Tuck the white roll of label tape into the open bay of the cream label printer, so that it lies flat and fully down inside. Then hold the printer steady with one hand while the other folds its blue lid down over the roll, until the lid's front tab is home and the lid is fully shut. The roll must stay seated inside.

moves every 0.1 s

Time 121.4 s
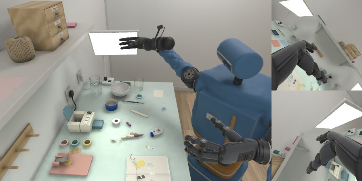C532 R489580498410501456457517589096t517487622i529606624m506607625r482607621e546608565 L550595353438504579578491562096t517513622i529394624m506393625r482393621e626664342

R502499500 L502499500
Rm500498500
Rm500481499r501490501
R501498501m500456486r504458495
Ri500499500m500445464r505437468
Rm500458457r504448448
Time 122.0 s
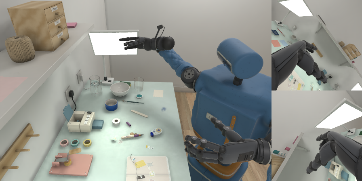C532 R489580498410501456457517589076t517487622i529605624m506554600r487551603e546608565 L550595353438504579578490562096t517513622i529394624m506393625r482393621e626664342

Rm500481469r501476454
hold
Rm500499494r500500493
Rt500502501i500498501m500500495r500501497
R501502500502498499500t500501500i500500501e502501501 L500499502497501501500
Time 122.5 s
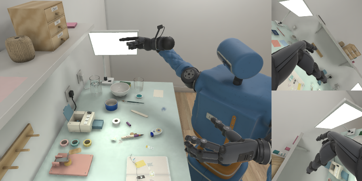C532 R489580498410501456457517588070t517488622i529604624m506544576r487540567e546608565 L550595353438505579578491562096t517513622i529394624m506393625r482393621e626664342

R499507499505496497500t500502501i500499501r500500499e508501505 L498499505493502501500
R497513498508493495500e510505507 L496500509489503501500
R495517497511491494500t500502501i500498501 L495500511485503502500
R494519497513490493500 L494501512484504502500
R494520497513489493500t500503501i500498501 L494501512483504502500
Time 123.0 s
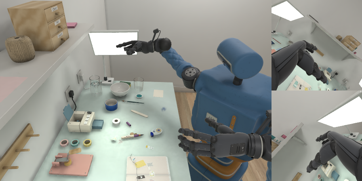C532 R486590496419520444444506583066t517490623i529602625m506544575r487540567e551612569 L547596359443523579582508557096t517513622i529394624m506393625r482393621e624661341

R494519497512489493500i500498500 L494501513483504502500
R494519496512490492500t500501500i500499500 L494500513483504501500
R494519495513490492500t500501500i500499500 L494500513483504501500
R493519496513490493500t500507501i500493501m500500499r500500499 L494501513484504502500
R493519496512490493500t500502500i500497500m500500501r500501500 L495501513484504502500
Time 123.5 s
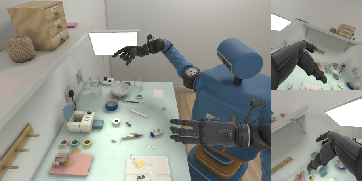C532 R482603493436545438429496570058t517496624i528596626m506544574r487540566e557613572 L543598366448546572585528544096t517513622i529394623m506393625r482393621e622655341

R494519495512489493500t500505501i500496501m500500499 L495500513483504502500
R494519495513489493500t500510501i500492501m500500497r500500498 L494501513483504502500
R493519495513490493500t500502500i500499500m500500499r500499500 L494501513484504502500
R493520494513490493500t500507501i500493501m500500499r500500499 L494501513484504502500
R493519494512490493500t500495499i501505499m500500502r500500501 L494501513483504502500
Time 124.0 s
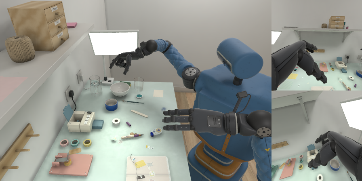C532 R478616490457568441415492553048t517503625i528591627m506544573r487540566e556612571 L538600373451566557587542525096t517513622i529394624m506393625r482393621e619648341

R494519495512490493500t500504500i500497500m500500501 L495501513483504502500
R494519494513489492500t500496499i501505499m500500502r500500501 L495501514483504502500
R493519494513489492500t500500499i500500499 L495501514483504502500
R493520494512490493500i500502500e478507490 L494501514484504502500e500484497
R493520494512490493500t500509501i500492501m500500498r500500498 L495501514484504502500e502482496
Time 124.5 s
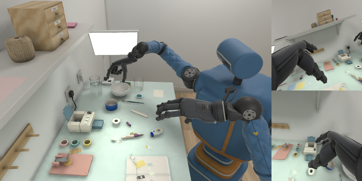C532 R474628488480586453406495532051t517501624i528593626m506544575r487540566e548613568 L534602380453580537587550503096t517513622i529394623m506393625r482393621e617641341

R493520493513490493500t500502500i500498500m500500499r500500501 L495502513483504502500
R493520494513490494500t500501500i500500499m500500501r500500501 L495502514483504502500
R493520494512490493500t499499499i500502499m500500501 L494502514484504502500e495487503
R495517494510491494500i500499499 L496501512486503502500e498486501
R497513495508493496500t500501500i500498500 L498501508489502501500
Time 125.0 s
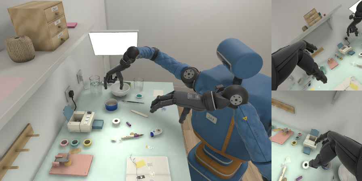C532 R470640485498596471401503514046t516505624i527589625m506544575r487540567e534620560 L531604386452586515585550482096t517513622i529394623m506393625r482393621e615633342

R499506498505496498500t500511500i499489500m500500498r500500498 L500500505494502501500
R500502500502499499500t501503500i500497500m500499500r500500499
Rt500509500i499491500m500500498r500500498 L502499500500500500500
Rt500494500i500505500m500500501r500500501 L502498500
R502498500
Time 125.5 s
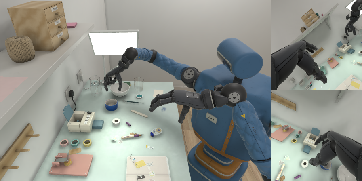C532 R470641484501597474401504512035t517512624i527582625m506544573r487540565e531623558 L530604387452587512584550479096t517513622i529394623m506393625r482393621e615631342

hold
hold
L503498500
L503497500
hold
hold
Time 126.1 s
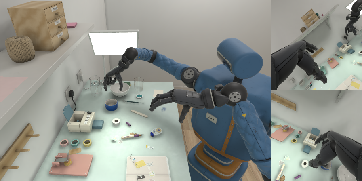C532 R470641484501597474401504512045t517505624i527588625m506544575r487540567e531623558 L531604387452587512584550479096t517513622i529394623m506393625r482393621e615631342

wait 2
R502499501
R501500501e500496499
Re502491500
R501499501e502491500 L502499500
R501498500e501492499
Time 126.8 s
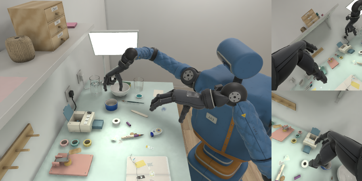C532 R470642484501597474401504512045t517505624i527588625m506544575r487540567e533619559 L531604387452587512584550479096t517513622i529394623m506393625r482393621e615631342

R502498499e500495499
Re499497498
hold
hold
hold
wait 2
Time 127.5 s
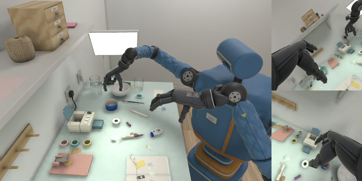C532 R470641484501597474401504512045t517505624i527588625m506544575r487540567e534617559 L531604387452587512584550479096t517513622i529394623m506393625r482393621e615631342

R503498502
hold
R503498501
hold
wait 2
R502502500 L501502500
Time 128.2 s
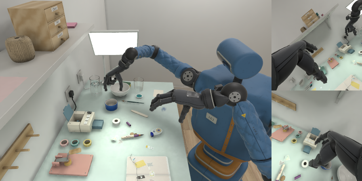C532 R470641484501596474401504512045t517505624i527588625m506544575r487540567e534616559 L531604387452587512584550479096t517513622i529394623m506393625r482393621e615631342

R501507500501500500500e499503498 L501508499e496512499
R501513500e501505498 L500514498e493519498
R501519499e503508498 L500519498e492523497
R501521500e504508499 L501521500500500500500e492525496
R501523500500500500500e503510498 L502524500e492527496
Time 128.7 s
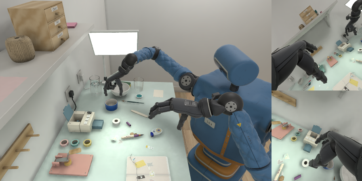C532 R470651484501597475401504512045t517505624i527588625m506544575r487540567e536618559 L530614386452587513584550479096t517513622i529394623m506393625r482393621e612642341

R501522500e502511497 L501522500e493526495
R502520500e502512497 L501520500e492524495
R502518501e502514497 L502519500e492523495
R501518501e501514496 L502519500e492523495
R501519500e501514496 L501519500e492522495
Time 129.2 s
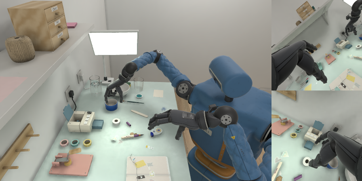C532 R469663484501597475401504512045t517505624i527588625m506544575r487540567e539625558 L530626386452587512584550479096t517513622i529394623m506393625r482393621e608655338

R502518500e501514496 L501518500e491521496
R502517500e501514496 L502518500e491521496
R502516501e501514495 L502516501e492520495
R501517501e501515495 L502517500e492521495
R501518500e500515495 L502518500e491521495
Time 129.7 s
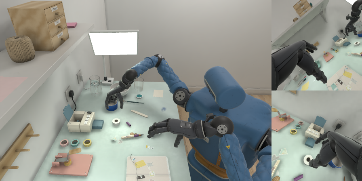C532 R469674484501597475401504512045t517505624i527588625m506544575r487540567e542632557 L530637386452587512584550479096t517513622i529394623m506393625r482393621e603667335

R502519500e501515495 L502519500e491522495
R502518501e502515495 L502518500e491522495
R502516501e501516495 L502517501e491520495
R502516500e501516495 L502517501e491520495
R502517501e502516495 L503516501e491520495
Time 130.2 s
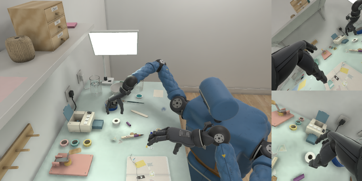C532 R470685484501597475401504512045t517505624i527588625m506544575r487540567e545640555 L530648386452587512584550479096t517513622i529394623m506393625r482393621e598678332

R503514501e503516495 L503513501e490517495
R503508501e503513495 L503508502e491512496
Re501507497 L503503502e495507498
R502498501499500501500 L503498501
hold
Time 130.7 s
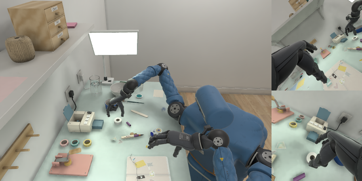C532 R470689484500597474401503512045t517505624i527588625m506544575r487540567e549646553 L531652387452587512584550479096t517513622i529394623m506393625r482393621e594682330

L501500500500500500500
hold
hold
R503499502
R514502511
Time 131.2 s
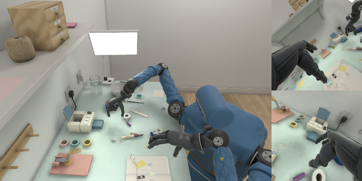C532 R471690485500597474401503512045t517505624i527588625m506544575r487540567e549646554 L531652387452587512584550479096t517513622i529394623m506393625r482393621e594682331

R525505520
R530506524e534509510
R528506523501500499500e528519512
R517504514e513516508
hold
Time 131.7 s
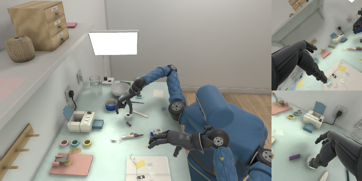C532 R483693495500597474401504512045t517505624i527588625m506544575r487540567e566653559 L531652387452587512584550479096t517513622i529394623m506393625r482393621e594682330

hold
L502499500
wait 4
R501498500
hold
hold
R511498508e506514505
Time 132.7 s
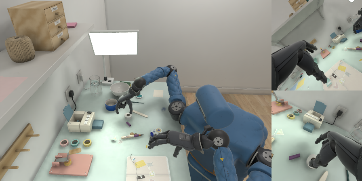C532 R483693495501597475401504512045t517505624i527588625m506544575r487540567e565653559 L531653387452587512584550479096t517513622i529394623m506393625r482393621e595682330

R520498514e514527509
R515498510e509519507
hold
R501499500
hold
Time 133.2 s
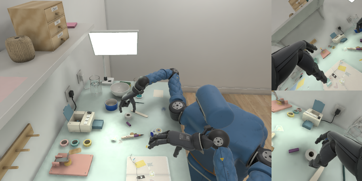C532 R488693499501597475401504512045t517505624i527588625m506544575r487540567e570660562 L531653387452587512584550479096t517513622i529394623m506393625r482393621e595682330

Rt500501500i500499500
R502503500t500503500i500497500e496504501
R503508500t500501500i500499500e496509503
R503511500t500503500i500497500e496511503
R503511500t500501500i500499500e496510503
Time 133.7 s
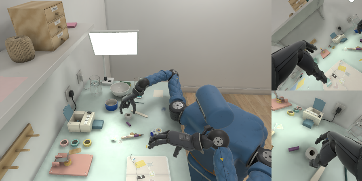C532 R489697499501597474401504512042t517506624i527586625m506544575r487540567e570664563 L531653387452587512584550479096t517513622i529394623m506393625r482393621e594682330

R502510499
R502507500t500505500i499495500m500500499r500500499
R502504500t500499500i500501500m500500501r500499500
R501501500t500503500i500496500m500500499r500500499
Rt500499500i500502500m500500501r500500501
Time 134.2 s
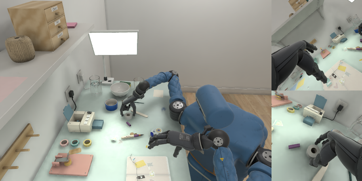C532 R489701499501597475401504512039t517509624i527584625m506544575r487540566e570666563 L531653387452587512584550479096t517513622i529394623m506393625r482393621e595682330

hold
Rt500501500i500498500
Rt500506500i499491500
Ri499493500
Ri500497500m500500499r500500499
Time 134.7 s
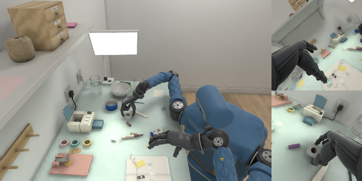C532 R489701499501597475401504512031t517513624i526577625m506544575r487540567e570666563 L531653387452587512584550479096t517513622i529394623m506393625r482393621e595682330

Rt501509499i500494499m500500497r500500497
Rt501512499i499490498
Ri499489498m500500497r500500497
Rt501512499i499487498m500500497r500500497
Rt501513498m500500497r500500497
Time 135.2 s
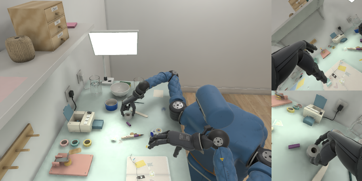C532 R489701499501597475401504512029t516515624i526576625m506544571r487540563e570666563 L531653387452587512584550479096t517513622i529394623m506393625r482393621e595682330

Rt502513498m500500497r500500497
Rm500500497r500500497
R501497500
R502486500m500500497r500501497
R500474500
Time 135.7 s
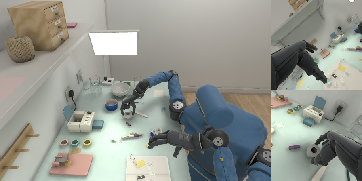C532 R489697499501597475401504512028t516515623i526577625m506544566r487541558e570665563 L531653387452587512584550479096t517513622i529394623m506393625r482393621e595682330

R492465498500503500500m500500497
R483463494500506500500m500501498r500501499
R471473489500510500500
R461485487500515500500e447483487
R456492486500516501500
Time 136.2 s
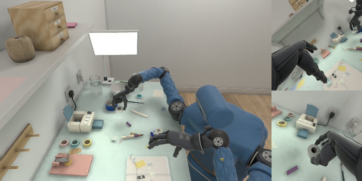C532 R473684494497597475405505531029t516515623i526577625m506545564r487542557e552656559 L531653387452587512584550479096t517513622i529394623m506393625r482393621e595682330

R456493485500516501500
R460492486500515501500
R463492487500514501500e448509477
R467493489500512501500e454513478
R472496491500511501500
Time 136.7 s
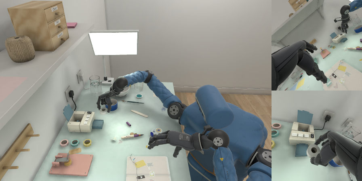C532 R451681487490597477416505554029t516515623i526577625m506545564r487542557e524657547 L531653387452587512584550479096t517513622i529394623m506393625r482393621e595682330

R476495493500510501500e481485479
R476495492500509501500e490469476
R470494491500511501500e489464469
R465494490500512501500t504512499m500500499r500501500
R460497491499514501500
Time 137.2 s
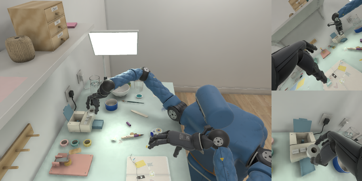C532 R436680483486597480428504570029t516515623i526577625m506545564r486542557e516643532 L531653387452587512584550479096t517513622i529394623m506393625r482393621e595682330

R456499493499515501500
R455501495500515501500
R458504496500514502500
R469507498500510502500
R484509500
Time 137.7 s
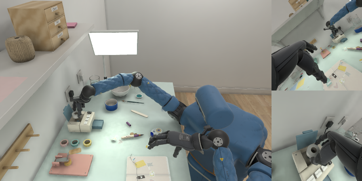C532 R413683481481597484449504586029t518515624i526577625m506545563r486543557e504638507 L531653387452587512584550479096t517513622i529394623m506393625r482393621e594682330

R495506501t501513499
hold
R501498500
hold
hold
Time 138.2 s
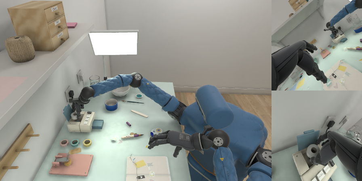C532 R411685481480597484449504586029t517515624i526577625m506545563r486543557e503639506 L531653387452587512584550479096t517513622i529394623m506393625r482393621e595682330

R504501499
R507504498
R507507498
R505509499
R503509500
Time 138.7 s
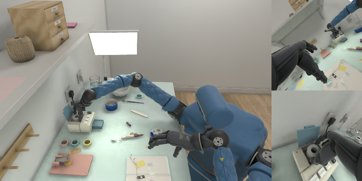C532 R413689480480597484449504586029t517516624i526577625m506545563r486543557e504640508 L531653387452587512584550479096t517513622i529394623m506393625r482393621e594682330

R502507501
R502505501
R502503500
hold
hold
R501498500500500500500
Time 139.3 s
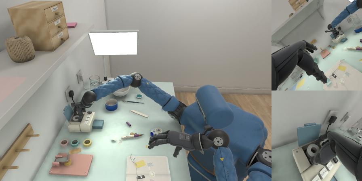C532 R412692480480597484450504586029t518516624i526577625m506545563r486543557e503640509 L531653387452587512584550479096t517513622i529394623m506393625r482393621e594682330

hold
R502498500
hold
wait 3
Rt500512498i499488498
hold
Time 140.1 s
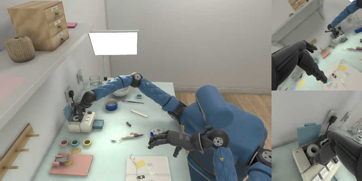C532 R412692480480597484450504586029t517516624i526577625m506545563r486543557e503640509 L531653387452587512584550479096t517513622i529394623m506393625r482393621e594682330

Rt500508499i499492499
Rt501502500i500498500
Rt501499500i500501500
Rt500498500i500501500
Rt500498500i500502500
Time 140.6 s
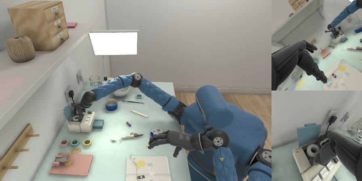C532 R412692480480597484450504586031t518514624i526578625m506545563r486543557e503640509 L531653387452587512584550479096t517513622i529394623m506393625r482393621e594682330

Rt499497500i500503500
Rt500495500i501505500
Rt499495500
Rt499495500i500505500
Rt499495500i501506500
Rt499494500
Ri501507500
R502497500t499493499i501507499
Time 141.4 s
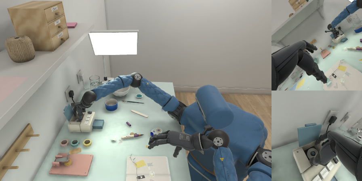C532 R412691480480597484449504586033t518512624i527580625m506545563r486543557e503640509 L531653387452587512584550479096t517513622i529394623m506393625r482393621e594682330

R502493500
R503486500500500500500t499492499i501507499
R503476500500499500500t499492500
R503472499502496501500
R505481497506491502500t500501501i500497501m500499504r500499503
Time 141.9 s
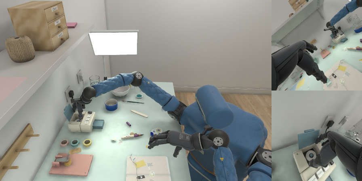C532 R413683480480597485447502585045t516504623i527587624m506545563r486543557e505638508 L531653387452587512584550479096t517513622i529394623m506393625r482393621e594682330

R507492495508487502500t500505500i499495501m500498507r500498506
R508496495509485502500t500506500m500499509r500497507
R508496495509485503500i500497500r500499506
R508496495509485503500m500501505
R508496495508485502500t500501500r500500502
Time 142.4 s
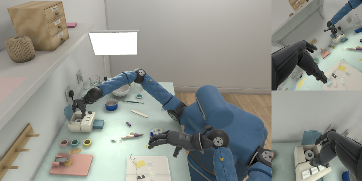C532 R416681478478597496426486566036t517510624i527582625m506543573r487541565e509635513 L531653387452587512584550479096t517513622i529394623m506393625r482393621e594682330

R508496496508486502500t500501500
R508496495509486503500r500500501
R509496495509485503500r500500501
R509497495509485502500
R508496495508485502500e502505509
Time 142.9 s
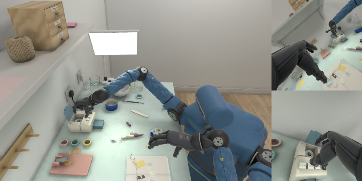C532 R420680475474596506412474539035t517511624i527582625m506544574r487540567e512635519 L531653387452587512584550479096t517513622i529394623m506393625r482393621e594682330

R507497496507487502500
R505497498504493502500
hold
R501498500500500500500
hold
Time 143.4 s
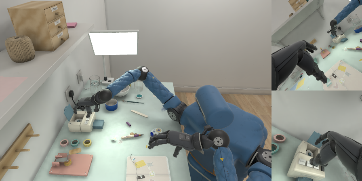C532 R421679474471595509408469526035t517511624i527582625m506544574r487540567e513636522 L531653387452587512584550479096t517513622i529394623m506393625r482393621e594682330

hold
Rt501500500i500501500
Rt522512500i501514499m500500510r500499503
Rt547534491i504536491m500517537r500502523
Rt553557474i505545483m500564548r498535550
Rt530569458i505543475m500598523r493587538
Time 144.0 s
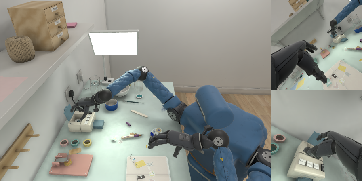C532 R421679474471595509408469526031t563540616i530615618m506561614r487543594e513636522 L531653387452587512584550479096t517513622i529394623m506393625r482393621e594682330

Rt495562459i503523484m500591489r491596509
Rt484538474i501510491
Rt485517490i501505495m500512490r498522486
Ri499493504m500495503r499507493
Rt500499501i497469512m500473514r501491505
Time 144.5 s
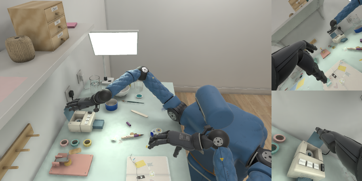C532 R421679474471595509408469526025t561602575i533638601m506647607r479638603e513636522 L531653387452587512584550479096t517513622i529394623m506393625r482393621e594682330

Rt503497502i495452508m500452511r503466511
Rt505495503i496458499m500450501r505447506
Rt505495503i498472493m500463492r504455496
Rr502476494
hold
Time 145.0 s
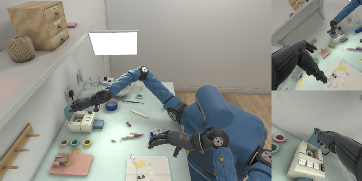C532 R421679474471595509408469526000t565597578i527584606m506588612r484584608e513636522 L531653387452587512584550479096t517513622i529394623m506393625r482393621e594682330

Rt501499501r500496498
Lt501500500i500499500
Lt524485503i501493497m500495499r500499500
Lt552456495i502478487m500484496r499490497
Lt558426476i504469479m500468489r498480491
Lt530411457i503471477m500467485r497475486
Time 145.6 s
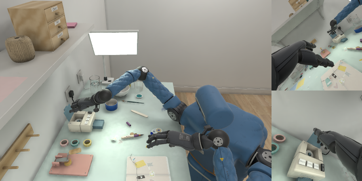C532 R421679474471595509408469526000t566595580i527581605m506585611r484579605e513636522 L531653387452587512584550479089t556488623i530382618m506382622r481387619e594682330

Lt492423456i502484485m500473482r497475482
Lt477454473i501492492m500487489r498484486
Li501496495m500492492r499490490
Lt490494498
R502500501500499500500 L500500503500501500500i500500499
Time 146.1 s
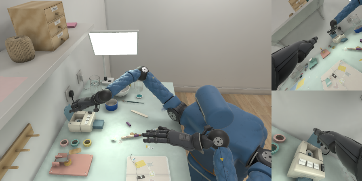C532 R421679474471595509408469526000t566595580i527581605m506585611r484579605e513636522 L531653387452587512584550479027t560398574i533361602m506348602r478356598e594682330

R503507503500495501500 L494507511500503499500t500500499i501496495e503499497
R503516505500490502500 L488514520501505498500t501500500e506495495
R504523507501487502500 L483519528502507498500t499500500e504493497
R504526506501487502500 L480524533503509497500e500493500
R504525503500492501500 L478526533503509497500e492500507
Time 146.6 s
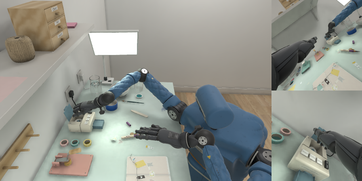C532 R422688476467594505406467511000t566595580i527581605m506585611r484579605e514646533 L524660398456588518584547472027t559397574i533360600m506347601r478356597e595678330

R504519500 L478525534503509497500
R506513498 L479525535503509497500
R510509495 L479525535502509497500
R514504491500502500500 L478526535502509497500e483513522
R516500488500503500500 L478525535503509498500e487500518
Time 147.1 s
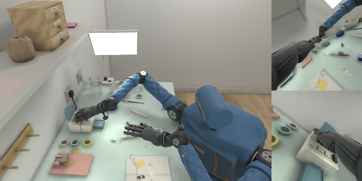C532 R426698474467594503406466508000t566595580i527581605m506585611r484580606e513649534 L510677419468590530581542458027t558397574i533360600m506347601r478356597e585683341

R518498487500503500500 L479525535503509498500e489490516
R518498488500503500500 L479525533502509497500e488487519
R518498487500503500500 L479524531502507498500i500500499e488487521
R517498488500503500500 L480522527503505499500e489488521
R514498490500502500500 L482520520i500500499e491491518
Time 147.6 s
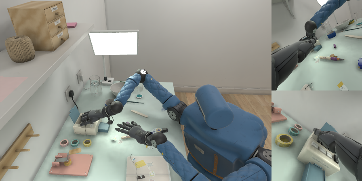C532 R435698467467594505407466514000t566595580i527581605m506585611r484580606e513645530 L498692438478590538576540448026t558397574i533362602m506347601r478356597e579676352

R509498493500502500500r500498500 L483518516502500502500i501496495e492493517
R505498496 L483518515e493495518
L484518514501499502500e492500520
R502498500r500497499 L484519514501499502500e491510521
Ri500500499 L485517513501500502500e491516521
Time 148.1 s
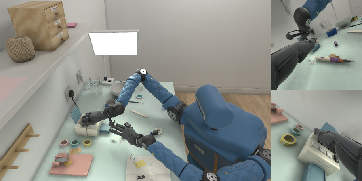C532 R437698465467594506407466515000t566595580i527581605m506585611r484580606e512643528 L488703446476589540575543449026t558397574i533361601m506347601r478356597e574674362

Rr500496499 L488513511501500502500
L493508507
L498503503
hold
Rr500496499 L502498500
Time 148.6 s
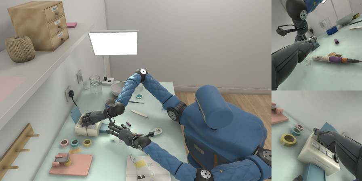C532 R437698465467594506407467515000t566595580i527581604m506585611r484580606e512643528 L483708450475588540574545450026t558397574i533361601m506347601r478356597e572679368

hold
hold
Ri500500501
Rr500495499
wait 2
L498504504
L494510507e496510515
L496512505
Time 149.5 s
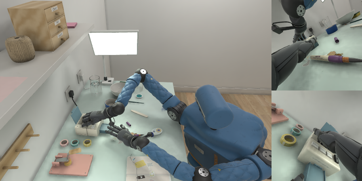C532 R437698466467594506407467515000t566595580i527581605m506585611r484579605e512643528 L481711452475588540574545450026t558397574i533360601m506347601r478356597e571680371

L500510501
L502507500
Ri500500499 L503505501
L502502500e500510502
L502500500m500501501
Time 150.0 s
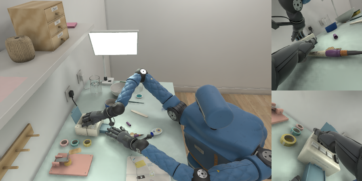C532 R437698465467594506407467515000t566595580i527581604m506585611r484579605e512643528 L481715452474588541574545450027t558397574i533360601m506346600r478356597e571683372

hold
Lm500502502
Li500497496m500502503
hold
Ri500501501 Lm500503503
hold
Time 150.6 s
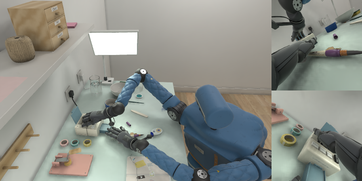C532 R437698465467594506407467515000t566595580i527581604m506585611r484579605e512643528 L481715452474588541574545450027t558397574i533360600m506346600r478356597e571684372

Lm500503503
Rr500497500 L503500500
hold
Lm500504504
hold
Lm500504505
Rr500497499 Lm500504505
R501496501
R499492505500499500500 Lm500505506
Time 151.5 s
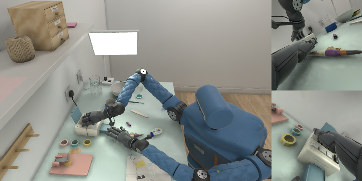C532 R437698466467594506407467515000t566595580i527581605m506585611r484579606e513643528 L481715452474588541574545450027t558397574i533360600m506346600r478356597e571684371

R498482508500498501500i500500499
R497469508500499503500 L502499500m500506506
R492461507501499505500r500502500 Lm500506506
R485458506502500509500
R477460507502500513500 Lm500505506
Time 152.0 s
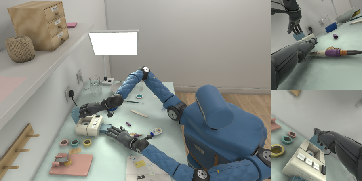C532 R432682469460591506410459513000t566595580i527581604m506585611r484578605e517640530 L481715452474588541574545450027t558397574i533360600m506347601r478356597e571684372

R471465508502500515500i500500501r500501501
R470477509502500515500
R472492506502500515500
R473504505502500514500 Lm500506506
R475511504501500512500
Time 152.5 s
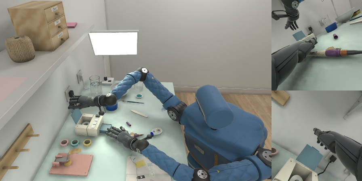C532 R414673473437577509424436510000t566595580i527581605m506585611r484579606e513642528 L481715452474587541574545450027t558397574i533360600m506347601r478356597e571684372

R483514503501500509500
R492515502501500505500 Lm500506507
R499514501500500502500
R502510500e494509499
R502506500
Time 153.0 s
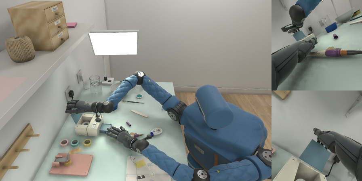C532 R409681474430571510430430510000t566595580i527581605m506585611r484579606e509648528 L481714452474587541574546450027t558397574i533360600m506347601r478356597e571684371

Lm500506506
L503499500
hold
hold
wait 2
Li500500499
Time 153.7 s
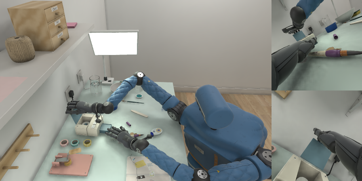C532 R409682474430571510430430510000t566595580i527581605m506585611r484579606e509649528 L481714452474588541574545450027t558397574i533360600m506347602r478356597e571684371

hold
R502497501 Li500500499
Li501496495
hold
R502498500
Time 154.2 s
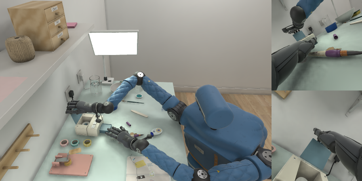C532 R409681474430571510430430510000t566595580i527581605m506585611r484579606e509649528 L481714452474588541574545450026t558397574i533361601m506347602r478356597e571684371

R507498499
R514497499500500499500
R519496498500501499500 Lm500505506
R522497498500501498500
R523499497500501497500
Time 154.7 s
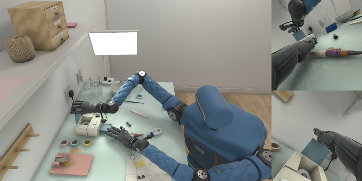C532 R417681473432573510428431511000t566595580i527581605m506585611r484579606e511648530 L481714452474588541574545450026t558397574i533361601m506347602r478356597e571684371

R523502498500500497500 L502500500m500504505
R522505498499500496500 Lm500505505
R521508498499500495500 Lm500506506
R519511497500500495500 Lm500507507
R518512497499500495500 Lm500505504
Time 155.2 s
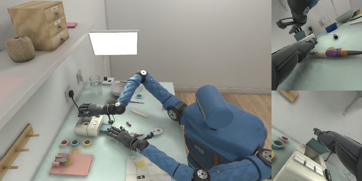C532 R428686471438578510423437511000t566595580i527581605m506585611r484579606e514648533 L481714452474587541574545450026t558397574i533361601m506347602r478356597e571684371

R515512498499500494500
R512512499500500495500
R508509500500500497500 Lm500506506
R505505500 L503500500
R503503500
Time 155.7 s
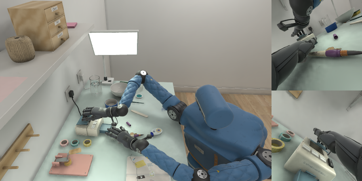C532 R433692470443582509419443512000t566595580i527581605m506585611r484579606e514649534 L481714452474588541574545450026t558397574i533360601m506347601r478356597e571684372

R503503500 Li500497496
R502503500 Lm500506507
hold
R501500501
R501501501 Lm500505506
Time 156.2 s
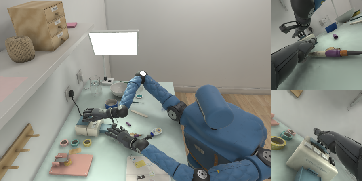C532 R433694470443582509419443512000t566595580i527581605m506585611r484579606e513650534 L481714452474588541574545450026t558397574i533360600m506347601r478356597e571684371

R502501501
R502501500
R501501500
R501501501
R501501501
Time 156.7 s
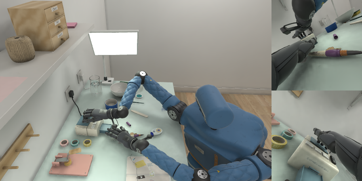C532 R433695470443582509419442512000t566595580i527581605m506586610r484579606e513651534 L481714452474587541574545450027t558397574i533360600m506347601r478356597e571684371

Rm500499501
R501501501
hold
R501500501m500498501r500500499
R501495501
R501489501
R502481501 L503498500m500506506
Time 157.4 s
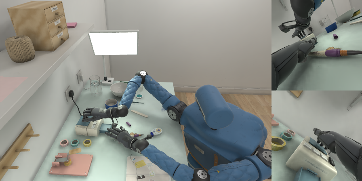C532 R433693470443582509419443512000t566595580i527581605m506584611r484579605e513650534 L481714452474587541574545450027t558397574i533360600m506347601r478356597e571684371

R505476500m500501500r500500501e503493498 L503495499
R514475499500500499500e506492501 L505491498
R525477498 L508485497
R534479498500500498500 L514477492e504483485
R539482498 L520471487m500497497
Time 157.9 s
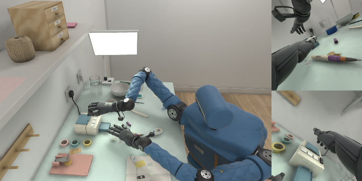C532 R445681469445583508418444512000t566595580i527581605m506585611r484579606e519645536 L485707449474588540574545450024t558397574i533360600m506352607r478356597e572678367

R541484497499501498500 L529470481m500495495
R540485497499501497500 L537472476
R533487498 L540473474e523480459
R524490499 L539474476m500499499e524481464
R513495499500500499500 L531479481e520487473
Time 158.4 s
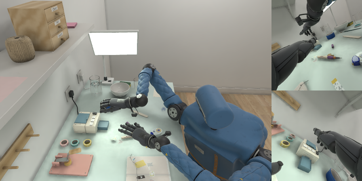C532 R462675468447585508416447513000t566595580i527581605m506585611r484579606e526640538 L504692436474588540574545450027t558397574i533360600m506347602r478356597e583665347

L522485486e514493482
L512492493
R501498501
hold
hold
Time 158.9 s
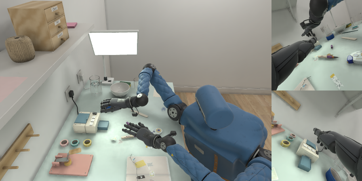C532 R462675468448585508416447513000t566595580i527581605m506585611r484579606e526640539 L508690433474588540574545450027t558397574i533360600m506347601r478356597e587662342

L502499500
R501498500
hold
R501499499
hold
R501498500
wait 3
Li500500499
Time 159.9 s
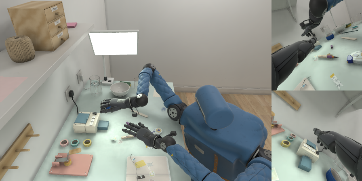C532 R462675468448585508416447513000t566595580i527581605m506585611r484579606e526639538 L508690433474588540574545450027t558397574i533360600m506347601r478356597e587662342

hold
Li500500499
Li501496495
hold
hold
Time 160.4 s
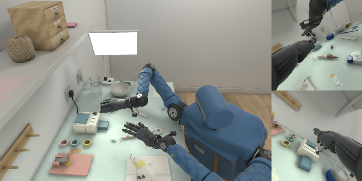C532 R462675468448585508416447513000t566595580i527581605m506585611r484579606e526639538 L508690433474588540574545450026t558397574i533361601m506347601r478356597e587662342

hold
hold
hold
hold
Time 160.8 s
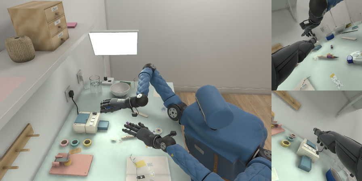C532 R462675468448585508416447513000t566595580i527581605m506585611r484579606e526639538 L508690433474588540574545450026t558397574i533361601m506347601r478356597e587662342

hold
hold
hold
hold
hold
hold
Li500497496
done
